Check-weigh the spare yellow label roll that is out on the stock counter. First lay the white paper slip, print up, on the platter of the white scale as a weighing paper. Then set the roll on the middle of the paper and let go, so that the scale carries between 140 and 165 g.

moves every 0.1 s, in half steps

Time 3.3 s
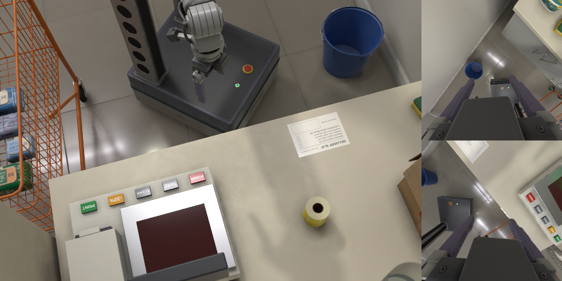C565 R490752405500600500450500413080e484689429 L661752512500600500450500413080e639689524

R499498502500500500460 L499498502
R509498497496498501460
R523498489491494501460
R545496479482490504500
R565492469473484506500
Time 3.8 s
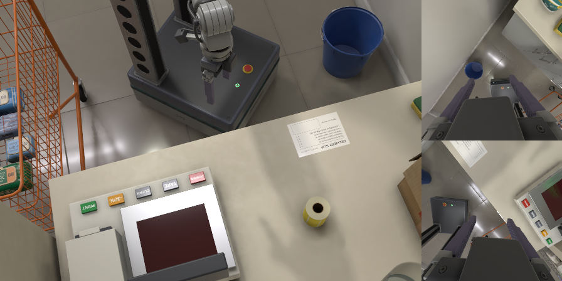C565 R497752402498600492455492411066e488689430 L661752512500600500450500413080e639689524

R581488466466480506460
R587482466464480507460
R588478468464480507460
R591474473464480507460
R591468480464478507466
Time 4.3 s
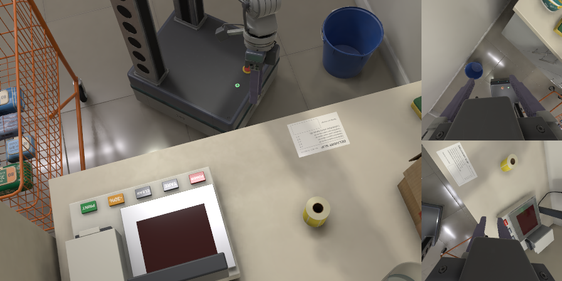C565 R519747393496592462472462412021e507689438 L661752512500600500450500413080e639689524

R593464487464478507500
R593460493464480507500
R594456497464480507500
R594452504464478507500
R594448510464478507500
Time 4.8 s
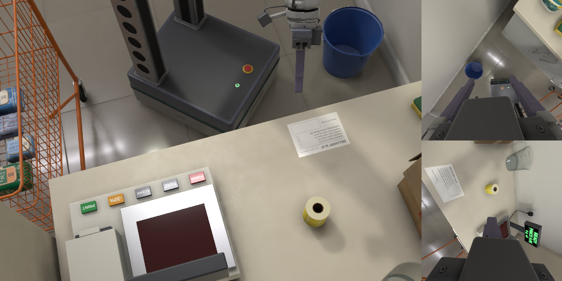C565 R542737392499576435491435424000e525689450 L661752512500600500450500413080e639689524

R592446516466480506500
R590444521466480506500
R575452523471482505500
R556460521478486503500
R533474515487492502500
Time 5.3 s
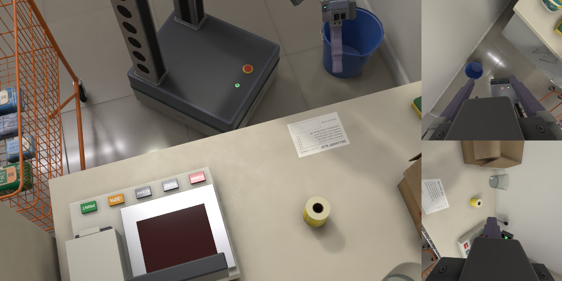C565 R561726397507559419504419442000e537689463 L661752512500600500450500413080e639689524

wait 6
R497496501
hold
R497496501500500500500
hold
hold
hold
R500502500 L500502500
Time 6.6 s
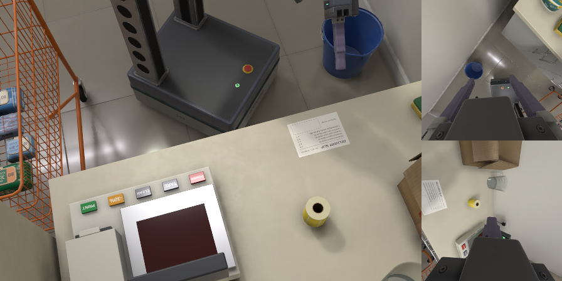C565 R562725397507557418505418443000e538689464 L661752512500600500450500413080e639689524

R500510500e500512500 L500510500e500512500
R499520502e500522500 L500520500e500522500
R497528501e499530502 L497528501e500530500
R497536501e500538500 L497536501e499538502
R497544501e501544498 L497544501e500544500
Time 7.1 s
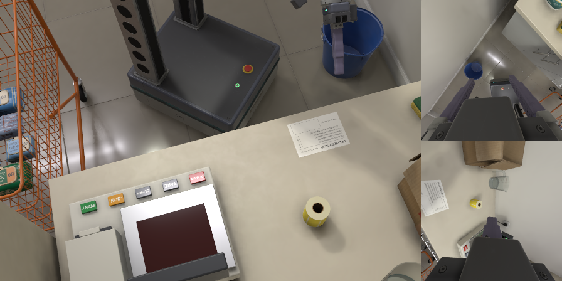C565 R562731397507557418505418443000e538695464 L661758512500600500450500413080e639695524

R499552502e501548498 L500552500e500548500
R500558500e502548494 L500560500e500548500
R500556500e501548496 L499560502e500548500
R499554502e501548498 L499558502e500548500
R497552501e501548498 L499560502e500548500
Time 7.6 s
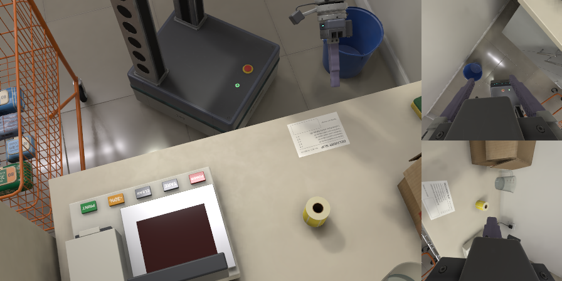C565 R562745397507559419505419441000e538708464 L661770512500600500450500413080e639708524

R497552501e500548500 L499560502e500548500
R500550500e500548500 L499558502e500548500
R499550502e502548501 L498558499e500548500
R499550502e500548500 L498558499e500548500
R497550501e500548500 L498558499e500548500
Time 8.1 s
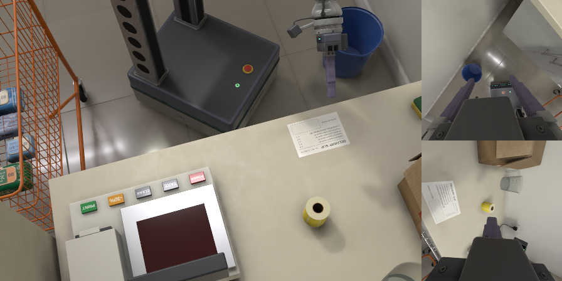C565 R562757397507559419505419442000e538720464 L661783512500600500450500413080e639720524

R500552500e501548498 L499558502e500548500
R500552500e501548498 L499558502e500548500
R499552502e500548500 L499560502e500548500
R497550501e500548500 L500558500e500548500
R497550501e500548500 L500558500e500548500
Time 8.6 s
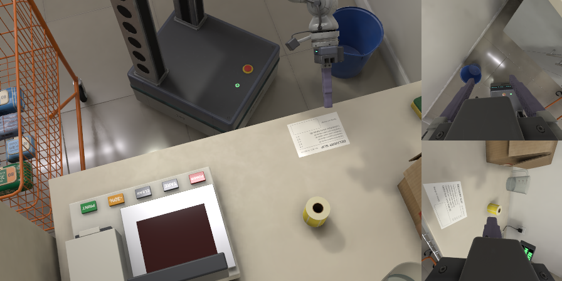C565 R562770397507559419505419441000e538733464 L661795512500600500450500413080e639733524

R500550500e500548500 L499558502e500548500
R500552500e501548498 L497560501e500548500
R499550502e500548500 L499558502e500548500
R497552501e500548500 L500560500e500548500
R499552502e500548500 L500558500e500548500
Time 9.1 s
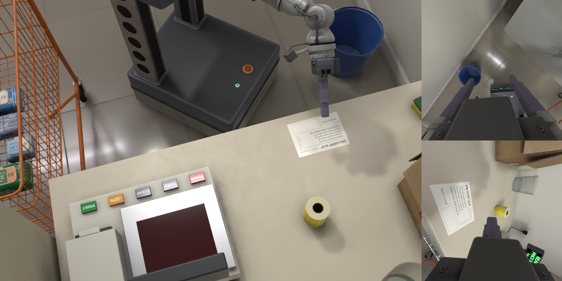C565 R562782397507559419505419442000e538745464 L661808512500600500450500413080e639745524

R500550500e500548500 L498558499e500548500
R499552502e501548498 L497560501e500548500
R497550501e500548500 L499558502e500548500
R497550501e500548500 L499558502e500548500
R500546500e500548500 L500554500e500548500
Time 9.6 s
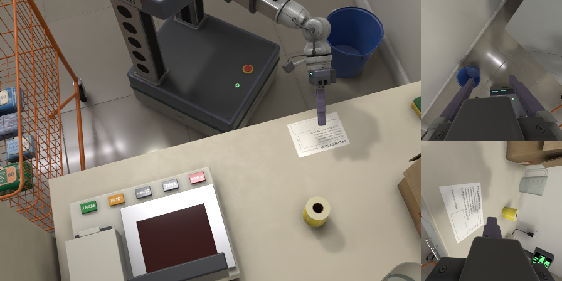C565 R562795397507559419505419442000e538758464 L661820512500600500450500413080e639758524

R500542500e501548503 L500548500e500548500
R499532502e501540504 L500538500e500540500
R499522502e499528502 L499526502e500528500
R499510502e500514500 L497512501e500514500
hold
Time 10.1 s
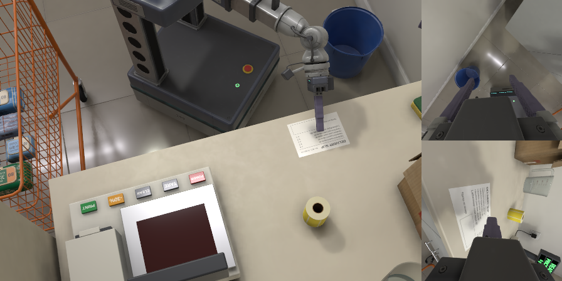C565 R562802397507557418505418443000e538766464 L661829512500600500450500413080e639766524

hold
hold
R501508496506500500500
R504518495510500501500
R504524493515500501500 L500498500
R501524496515500501500
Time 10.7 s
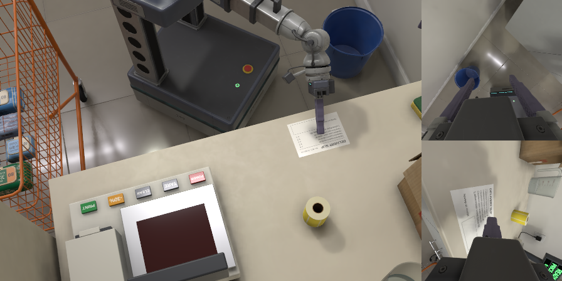C565 R563806396507562422505422438000e539766461 L661829512500600500450500413080e639766524

R499520497512500502500
R500516500510500501500
R500512500508500501500
R499510504506500500500
R494504517504500501500
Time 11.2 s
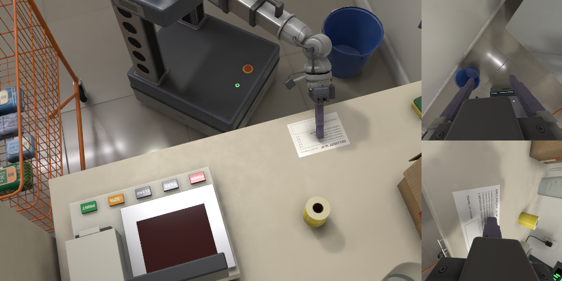C565 R563809396507569428506427432000e540766458 L661829512500600500450500413080e639766524

R489504534
R484504554
R482504561
R483504558
R487502546
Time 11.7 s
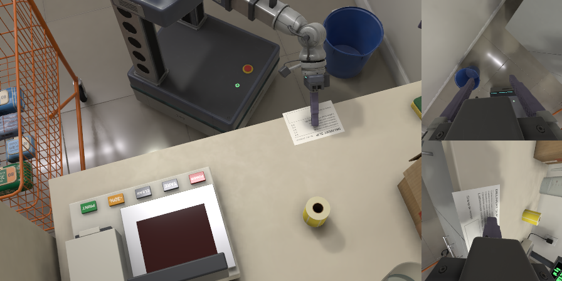C565 R560809406506569428506427432000e536766467 L661829512500600500450500413080e639766524

R492496531498500499500
R495484515492500499540
R497466508482500498540
R498452512473500498540
R491448535472498501540
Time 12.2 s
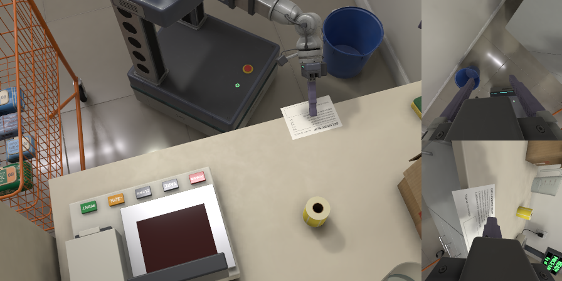C565 R559804411507560420506420440002e534766476 L661829512500600500450500413080e639766524

R484454560475496506540
R480480573490496511540
R482512568506498515540
R489536540521498513540
R496546513526498511540
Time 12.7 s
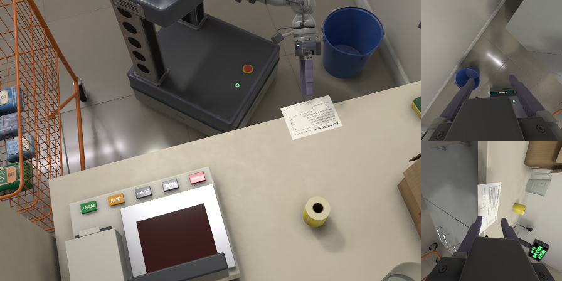C565 R555802426504557418515418444047e530766489 L661829512500600500450500413080e639766524

R499540497523500508533
R501528498517500506500
R500514500509500503500
hold
hold
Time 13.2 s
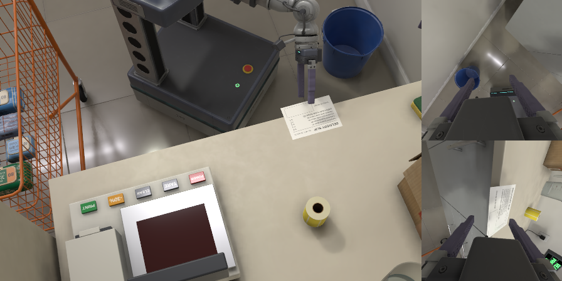C565 R555809425502567426518427434080e532766485 L661829512500600500450500413080e639766524

R500498500
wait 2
R502498488
R506498477
R507498466
R508498463500498500500
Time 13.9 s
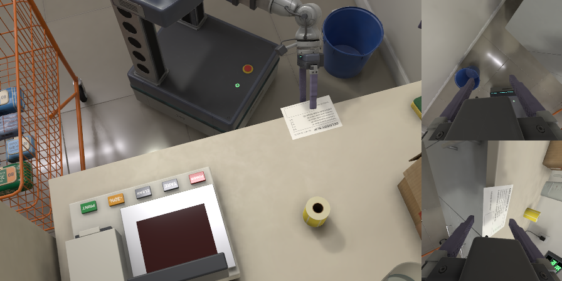C565 R556809420502567426518427434080e534766481 L661829512500600500450500413080e639766524

R508498465
R508496469500498500460
R504488480494500498460
R503476491487500496460
R501464496481500494500
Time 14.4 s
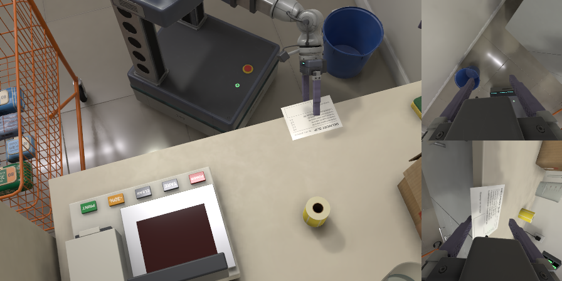C565 R558806414504563423517423438075e535766477 L661829512500600500450500413080e639766524

R501460498479500493500
R500462500479500493460
R499468502484500497460
R499480502490500499462
hold
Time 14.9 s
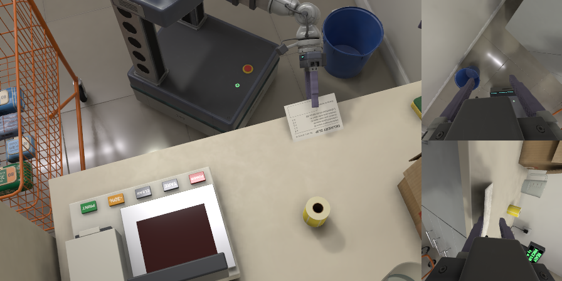C565 R558799414506552415515415449030e533766481 L661829512500600500450500413080e639766524

R498496499
R498498499500500500475
hold
hold
hold
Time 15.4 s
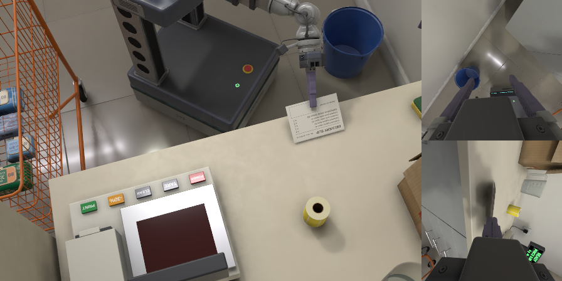C565 R558799414506552415515415449000e533766481 L661829512500600500450500413080e639766524

hold
hold
R499484489492500497500
R498470474485500495500
R489456444479500493500
R478448419475500492500
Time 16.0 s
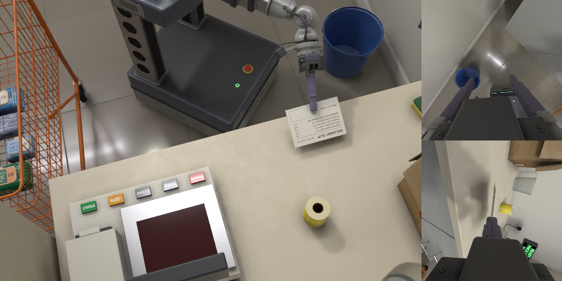C565 R557793406507543410512410458000e532766479 L661829512500600500450500413080e639766524

R463450401477500494500
R454456396480500496500
R444464397484500497500
R438470400487500496500
R431474403489500496500
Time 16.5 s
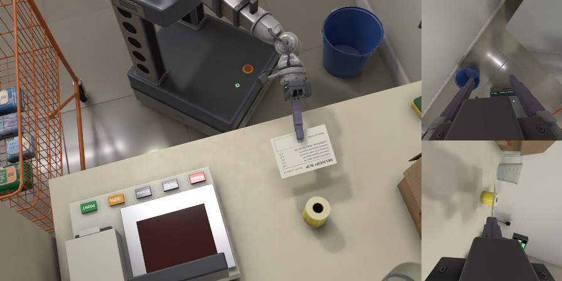C565 R544785381509529405508404472000e523766461 L661829512500600500450500413080e639766524

R428478407491500497500
R422482411492500497500
R418484416494500498500
R411486418494502500500
R411488424
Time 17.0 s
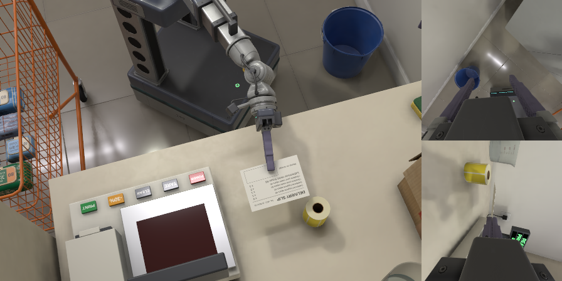C565 R523781359509524403507403477000e507766443 L661829512500600500450500413080e639766524

R406490429496500499500
R402490432
R399492437
R397494441498502499500
R396496446
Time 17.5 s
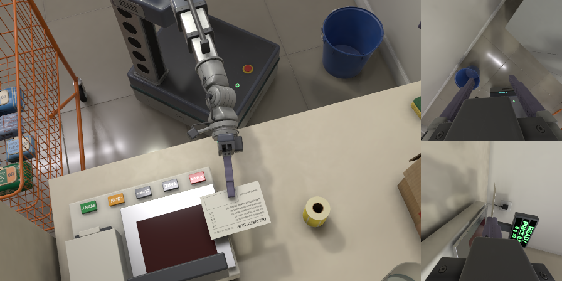C565 R499780342509522403506402479000e488766429 L661829512500600500450500413080e639766524

R392496450
R389500453
R388502457502500501500
R393508460506500502500
R403514464508500503500
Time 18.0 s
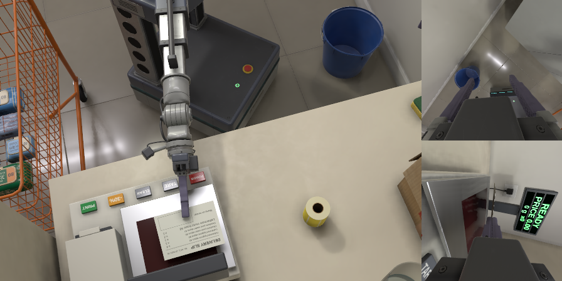C565 R471782331509524403506403476000e466766418 L661829512500600500450500413080e639766524

R435522474511500504500
R465526486513500504500
R489518496
hold
hold
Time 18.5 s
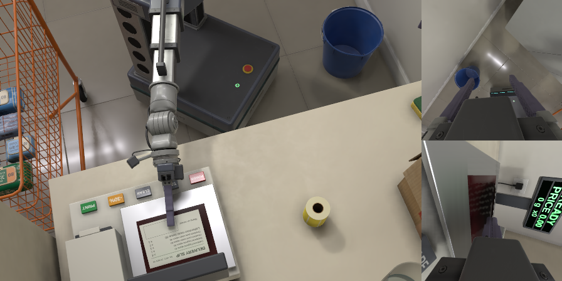C565 R464786328508531405508405470000e459766412 L661829512500600500450500413080e639766524

hold
R501498503500500500526
hold
hold
hold
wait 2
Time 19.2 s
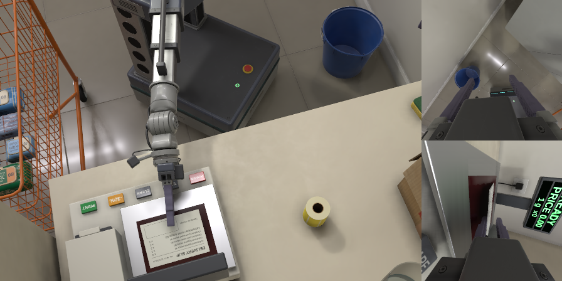C565 R464786328508531405508405469024e459766412 L661829512500600500450500413080e639766524

hold
hold
R501496504
R499496516
R496496530499502502500
R493498540
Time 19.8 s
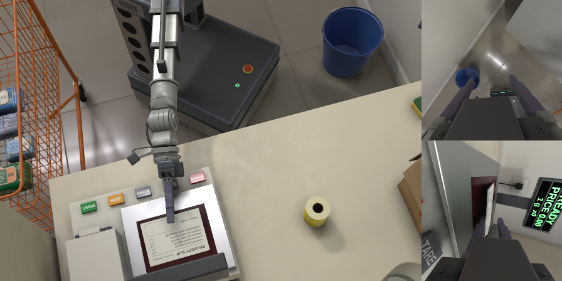C565 R464786331508531405508405470026e459766415 L661829512500600500450500413080e639766524

R491496541
R489488539494500498500
R491474535489500496500
R494468525487500496500
R497468516487500496500
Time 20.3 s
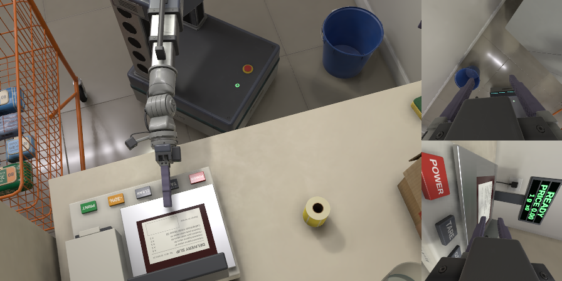C565 R462783339508525404507403475026e457766425 L661829512500600500450500413080e639766524

R498478506491500497500
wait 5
R501498503
hold
hold
hold
R513498500500500494500
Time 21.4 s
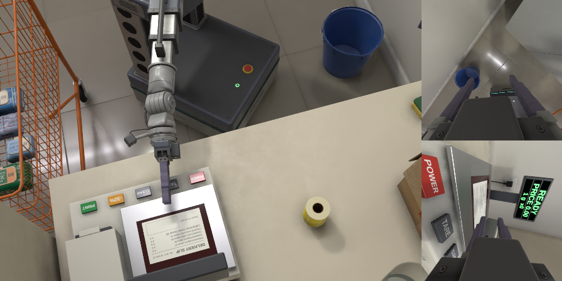C565 R462780340508522403506402479026e457766426 L661829512500600500450500413080e639766524

R528500497503502486500
R544504495505504478500
R554506495507504473500
R563506494507504466500
R571508494508504463500
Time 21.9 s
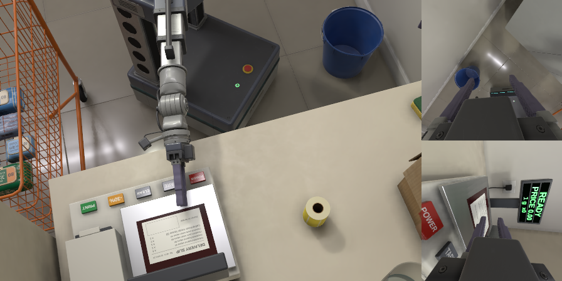C565 R473782339510524403486404475026e465766424 L661829512500600500450500413080e639766524

R573508497509506461500
R575506497509506461500
R577506498508506463500
R578506500508506463540
R577504502509506461540
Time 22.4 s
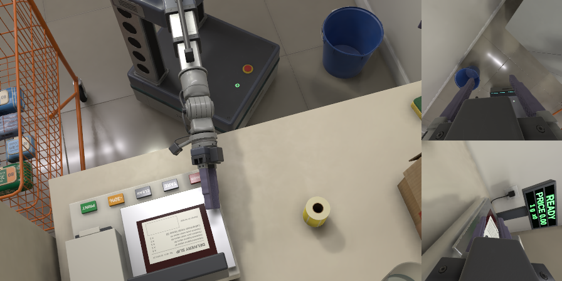C565 R492784338513527405455416470026e479766422 L661829512500600500450500413080e639766524

R579504503509504461540
R579504503508504463540
R580504506510506463540
R580502507511506461500
R582502508509506461500
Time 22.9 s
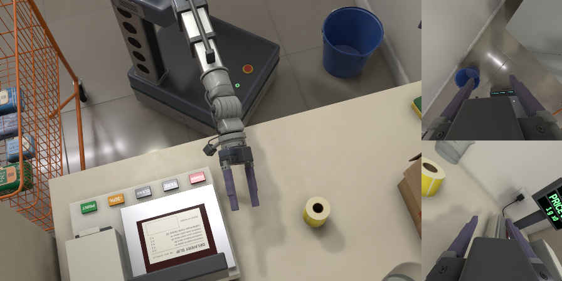C565 R512785338518530406429438467067e493766421 L661829512500600500450500413080e639766524

R582500508509506461500
R581500510510506463500
R583500511510506463500
R583500511510506463500
R583500511510506463500
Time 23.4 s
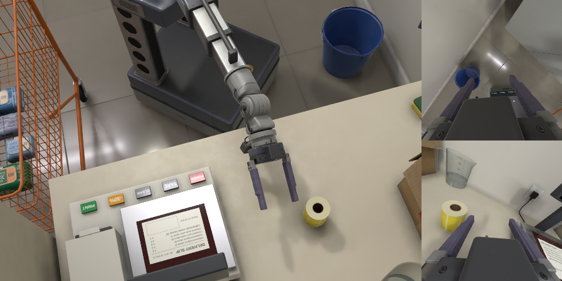C565 R532786340522531408412466467080e508766421 L661829512500600500450500413080e639766524

R585502511513506462500
R584504507512504464500
R581504504513504468500
R563508495512504477500
R544508489511504485500
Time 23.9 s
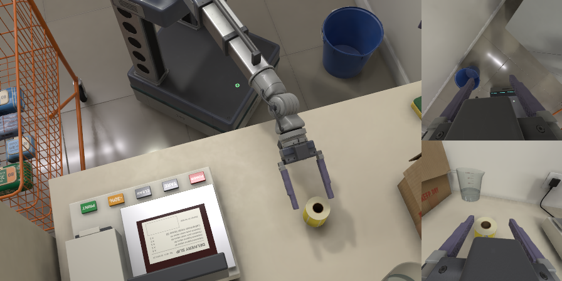C565 R552788341527533410405496470080e523766419 L661829512500600500450500413080e639766524

R520504490
hold
R499498502
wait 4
R497496501
hold
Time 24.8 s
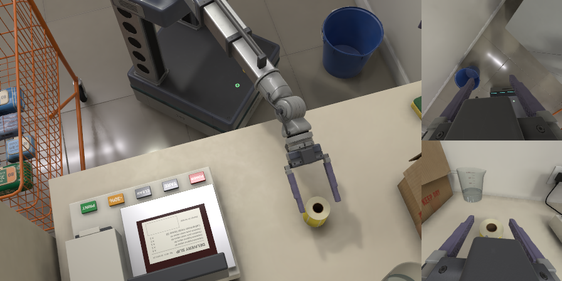C565 R555789339527535410404500471080e525766417 L661829512500600500450500413080e639766524

hold
hold
R499508496504500501500
R501520490509500503500
R503536484517500506500
R504548482525500508500
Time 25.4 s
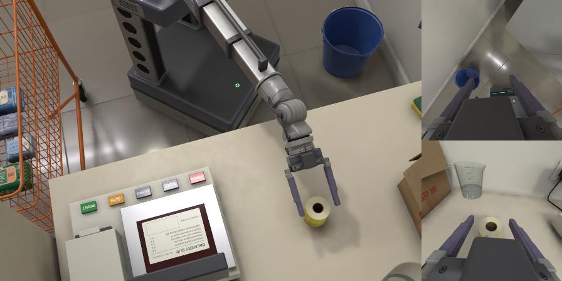C565 R555793338526541413404499471080e526766414 L661829512500600500450500413080e639766524

R503554484528500509500
R501552490527500507500
R501540496523500506500
R499526502515500505500
R499512504508500503500
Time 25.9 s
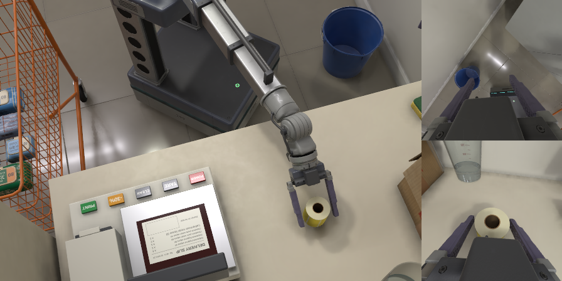C565 R556804335523560423404500471080e529766405 L661829512500600500450500413080e639766524

hold
hold
R500498500500500500494
hold
hold
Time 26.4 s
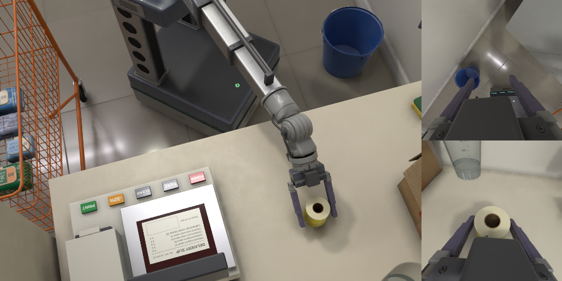C565 R556805335523561424404500471074e529766405 L661829512500600500450500413080e639766524

R499496502500500500494
hold
R499496502500500500494
hold
R499496502500500500494
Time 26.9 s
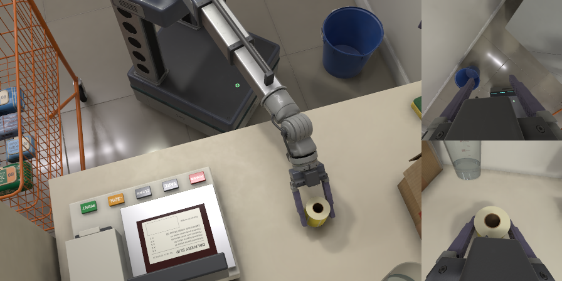C565 R556805335523561424404500471059e529766405 L661829512500600500450500413080e639766524

hold
R499496502500500500494
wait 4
R499492502 L499494502
R499480502e500484500 L499482502e500484500
R499462502e500468500 L499464502e500468500
R499446502e499456502 L499446502e500456500
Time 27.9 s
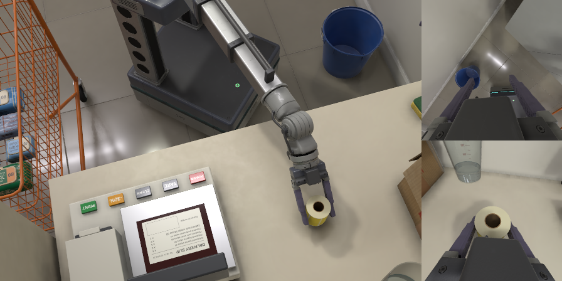C565 R556800335523561424404500471059e529763405 L661825512500600500450500413080e639763524

R499436502e498450506 L499438502e500450500
R499436502e498452506 L499436502e500452500
R499440502e499452504 L499438502e500452500
R499448502e500452500 L499444502e500452500
R499464502e501460496 L499458502e500460500
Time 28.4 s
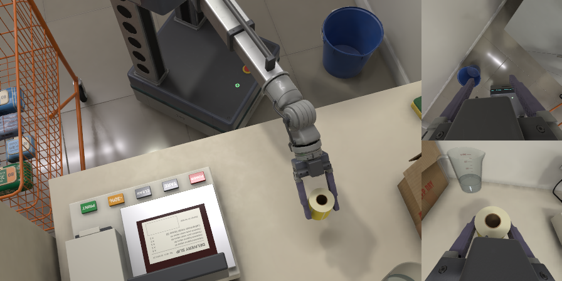C565 R556787335523560423404500471059e529751405 L661812512500600500450500413080e639751524

hold
R497494501
hold
hold
hold
R498484499494500498500
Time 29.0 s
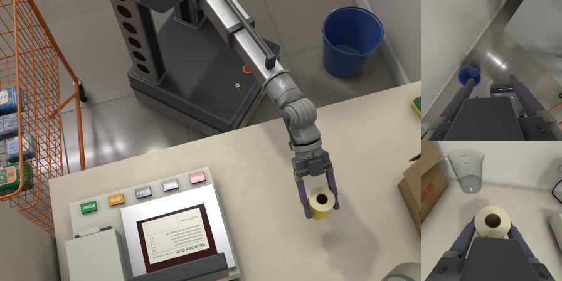C565 R556786335523560424404500471059e529748405 L661811512500600500450500413080e639748524

R491472495487500496500
R459464482483500494500
R424462469483502494500
R399470460487502496500
R393480460492504497500
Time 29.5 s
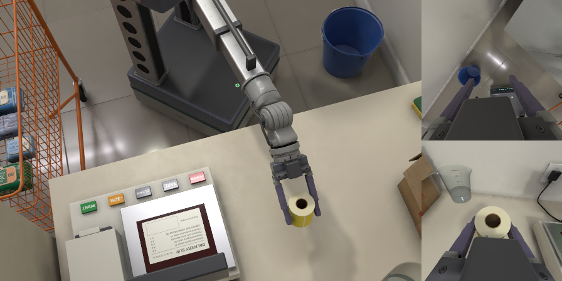C565 R541780328525550417404500471059e517748404 L661811512500600500450500413080e639748524

R388488463496504501500
R385490466496504501500
R385492472
R384494476498504499500
R382496480500504500500
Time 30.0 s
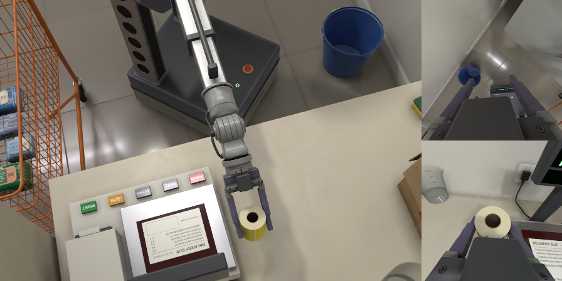C565 R512778320522548415403499474059e494748398 L661811512500600500450500413080e639748524

R382498482500504500500
R382500486502504501500
R383500491502504501500
R379502496504504501500
R382508499506504502500
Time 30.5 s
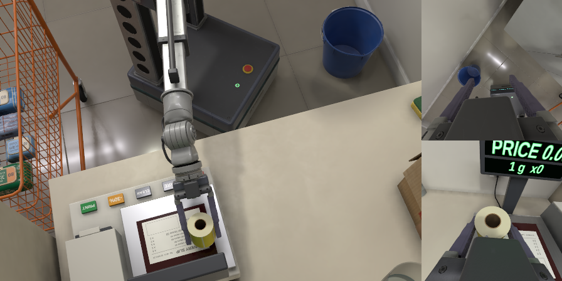C565 R482779317520549415403500477059e470748396 L661811512500600500450500413080e639748524

R396518503511504504500
R414528505516502503500
R447528508518502504500
R479524506516502503500
R496512505
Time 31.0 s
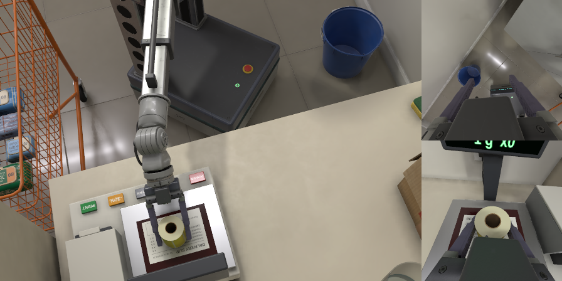C565 R467786318517560422402500479059e457748393 L661811512500600500450500413080e639748524

hold
hold
hold
hold
hold
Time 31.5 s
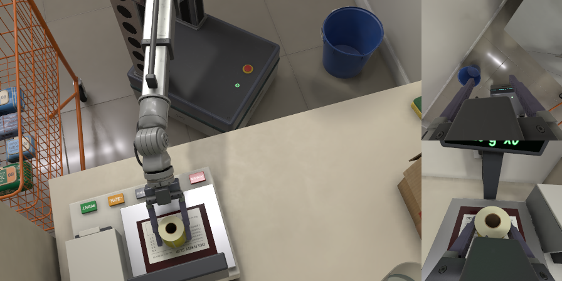C565 R467786318517560422402500479059e457748392 L661811512500600500450500413080e639748524

R501498503500498500521
hold
R499496502
hold
hold
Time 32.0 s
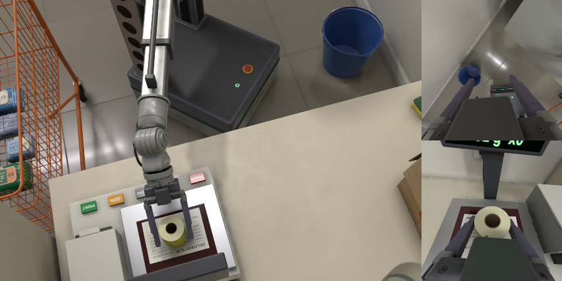C565 R467786318517560422402500478073e456748392 L661811512500600500450500413080e639748524

hold
hold
hold
R500492506496500499500
R497482514492500499500
R493466534484500497500
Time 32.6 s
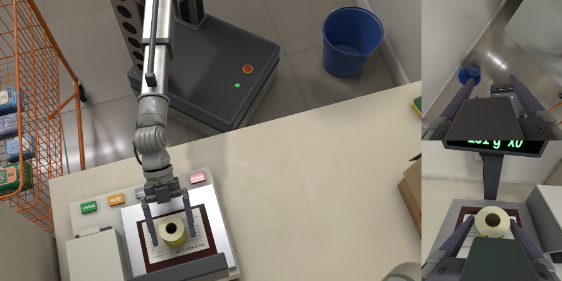C565 R467785319518558421402500478080e456748394 L661811512500600500450500413080e639748524

R487450557477500494500
R484442581473500493500
R480442592472500495500
R479448596476500496500
R479454594478500495500
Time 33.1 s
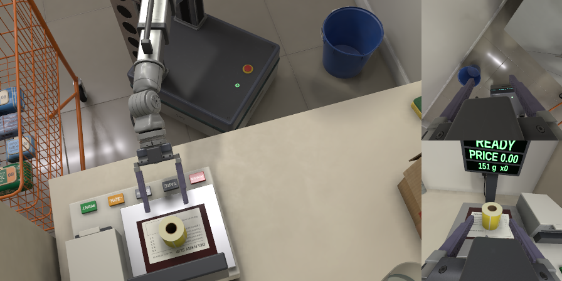C565 R463773338520540410402499478080e452748419 L661811512500600500450500413080e639748524

R484462581483500494500
R486474561489500496500
R492484537494500500500
hold
R501496504
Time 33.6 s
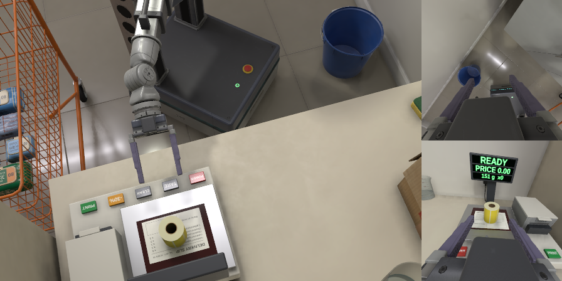C565 R460768351520531407402499478080e449748435 L661811512500600500450500413080e639748524

hold
hold
hold
hold
hold
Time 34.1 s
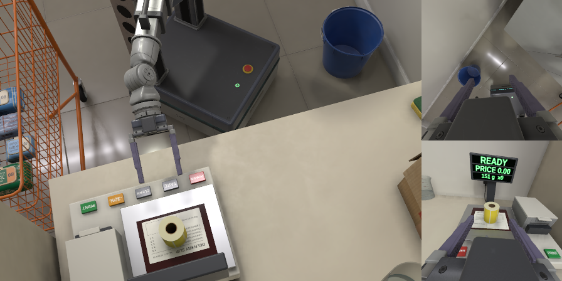C565 R460768351520531407402499478080e449748435 L661811512500600500450500413080e639748524

hold
hold
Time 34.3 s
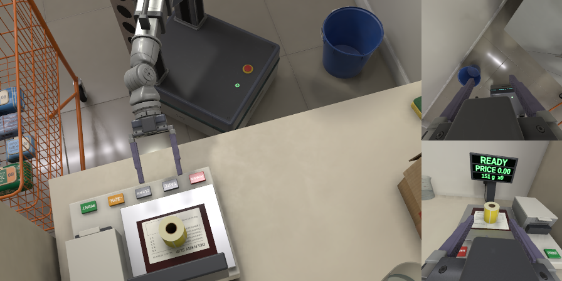C565 R460768351520531407402499478080e449748435 L661811512500600500450500413080e639748524

R499496502
done
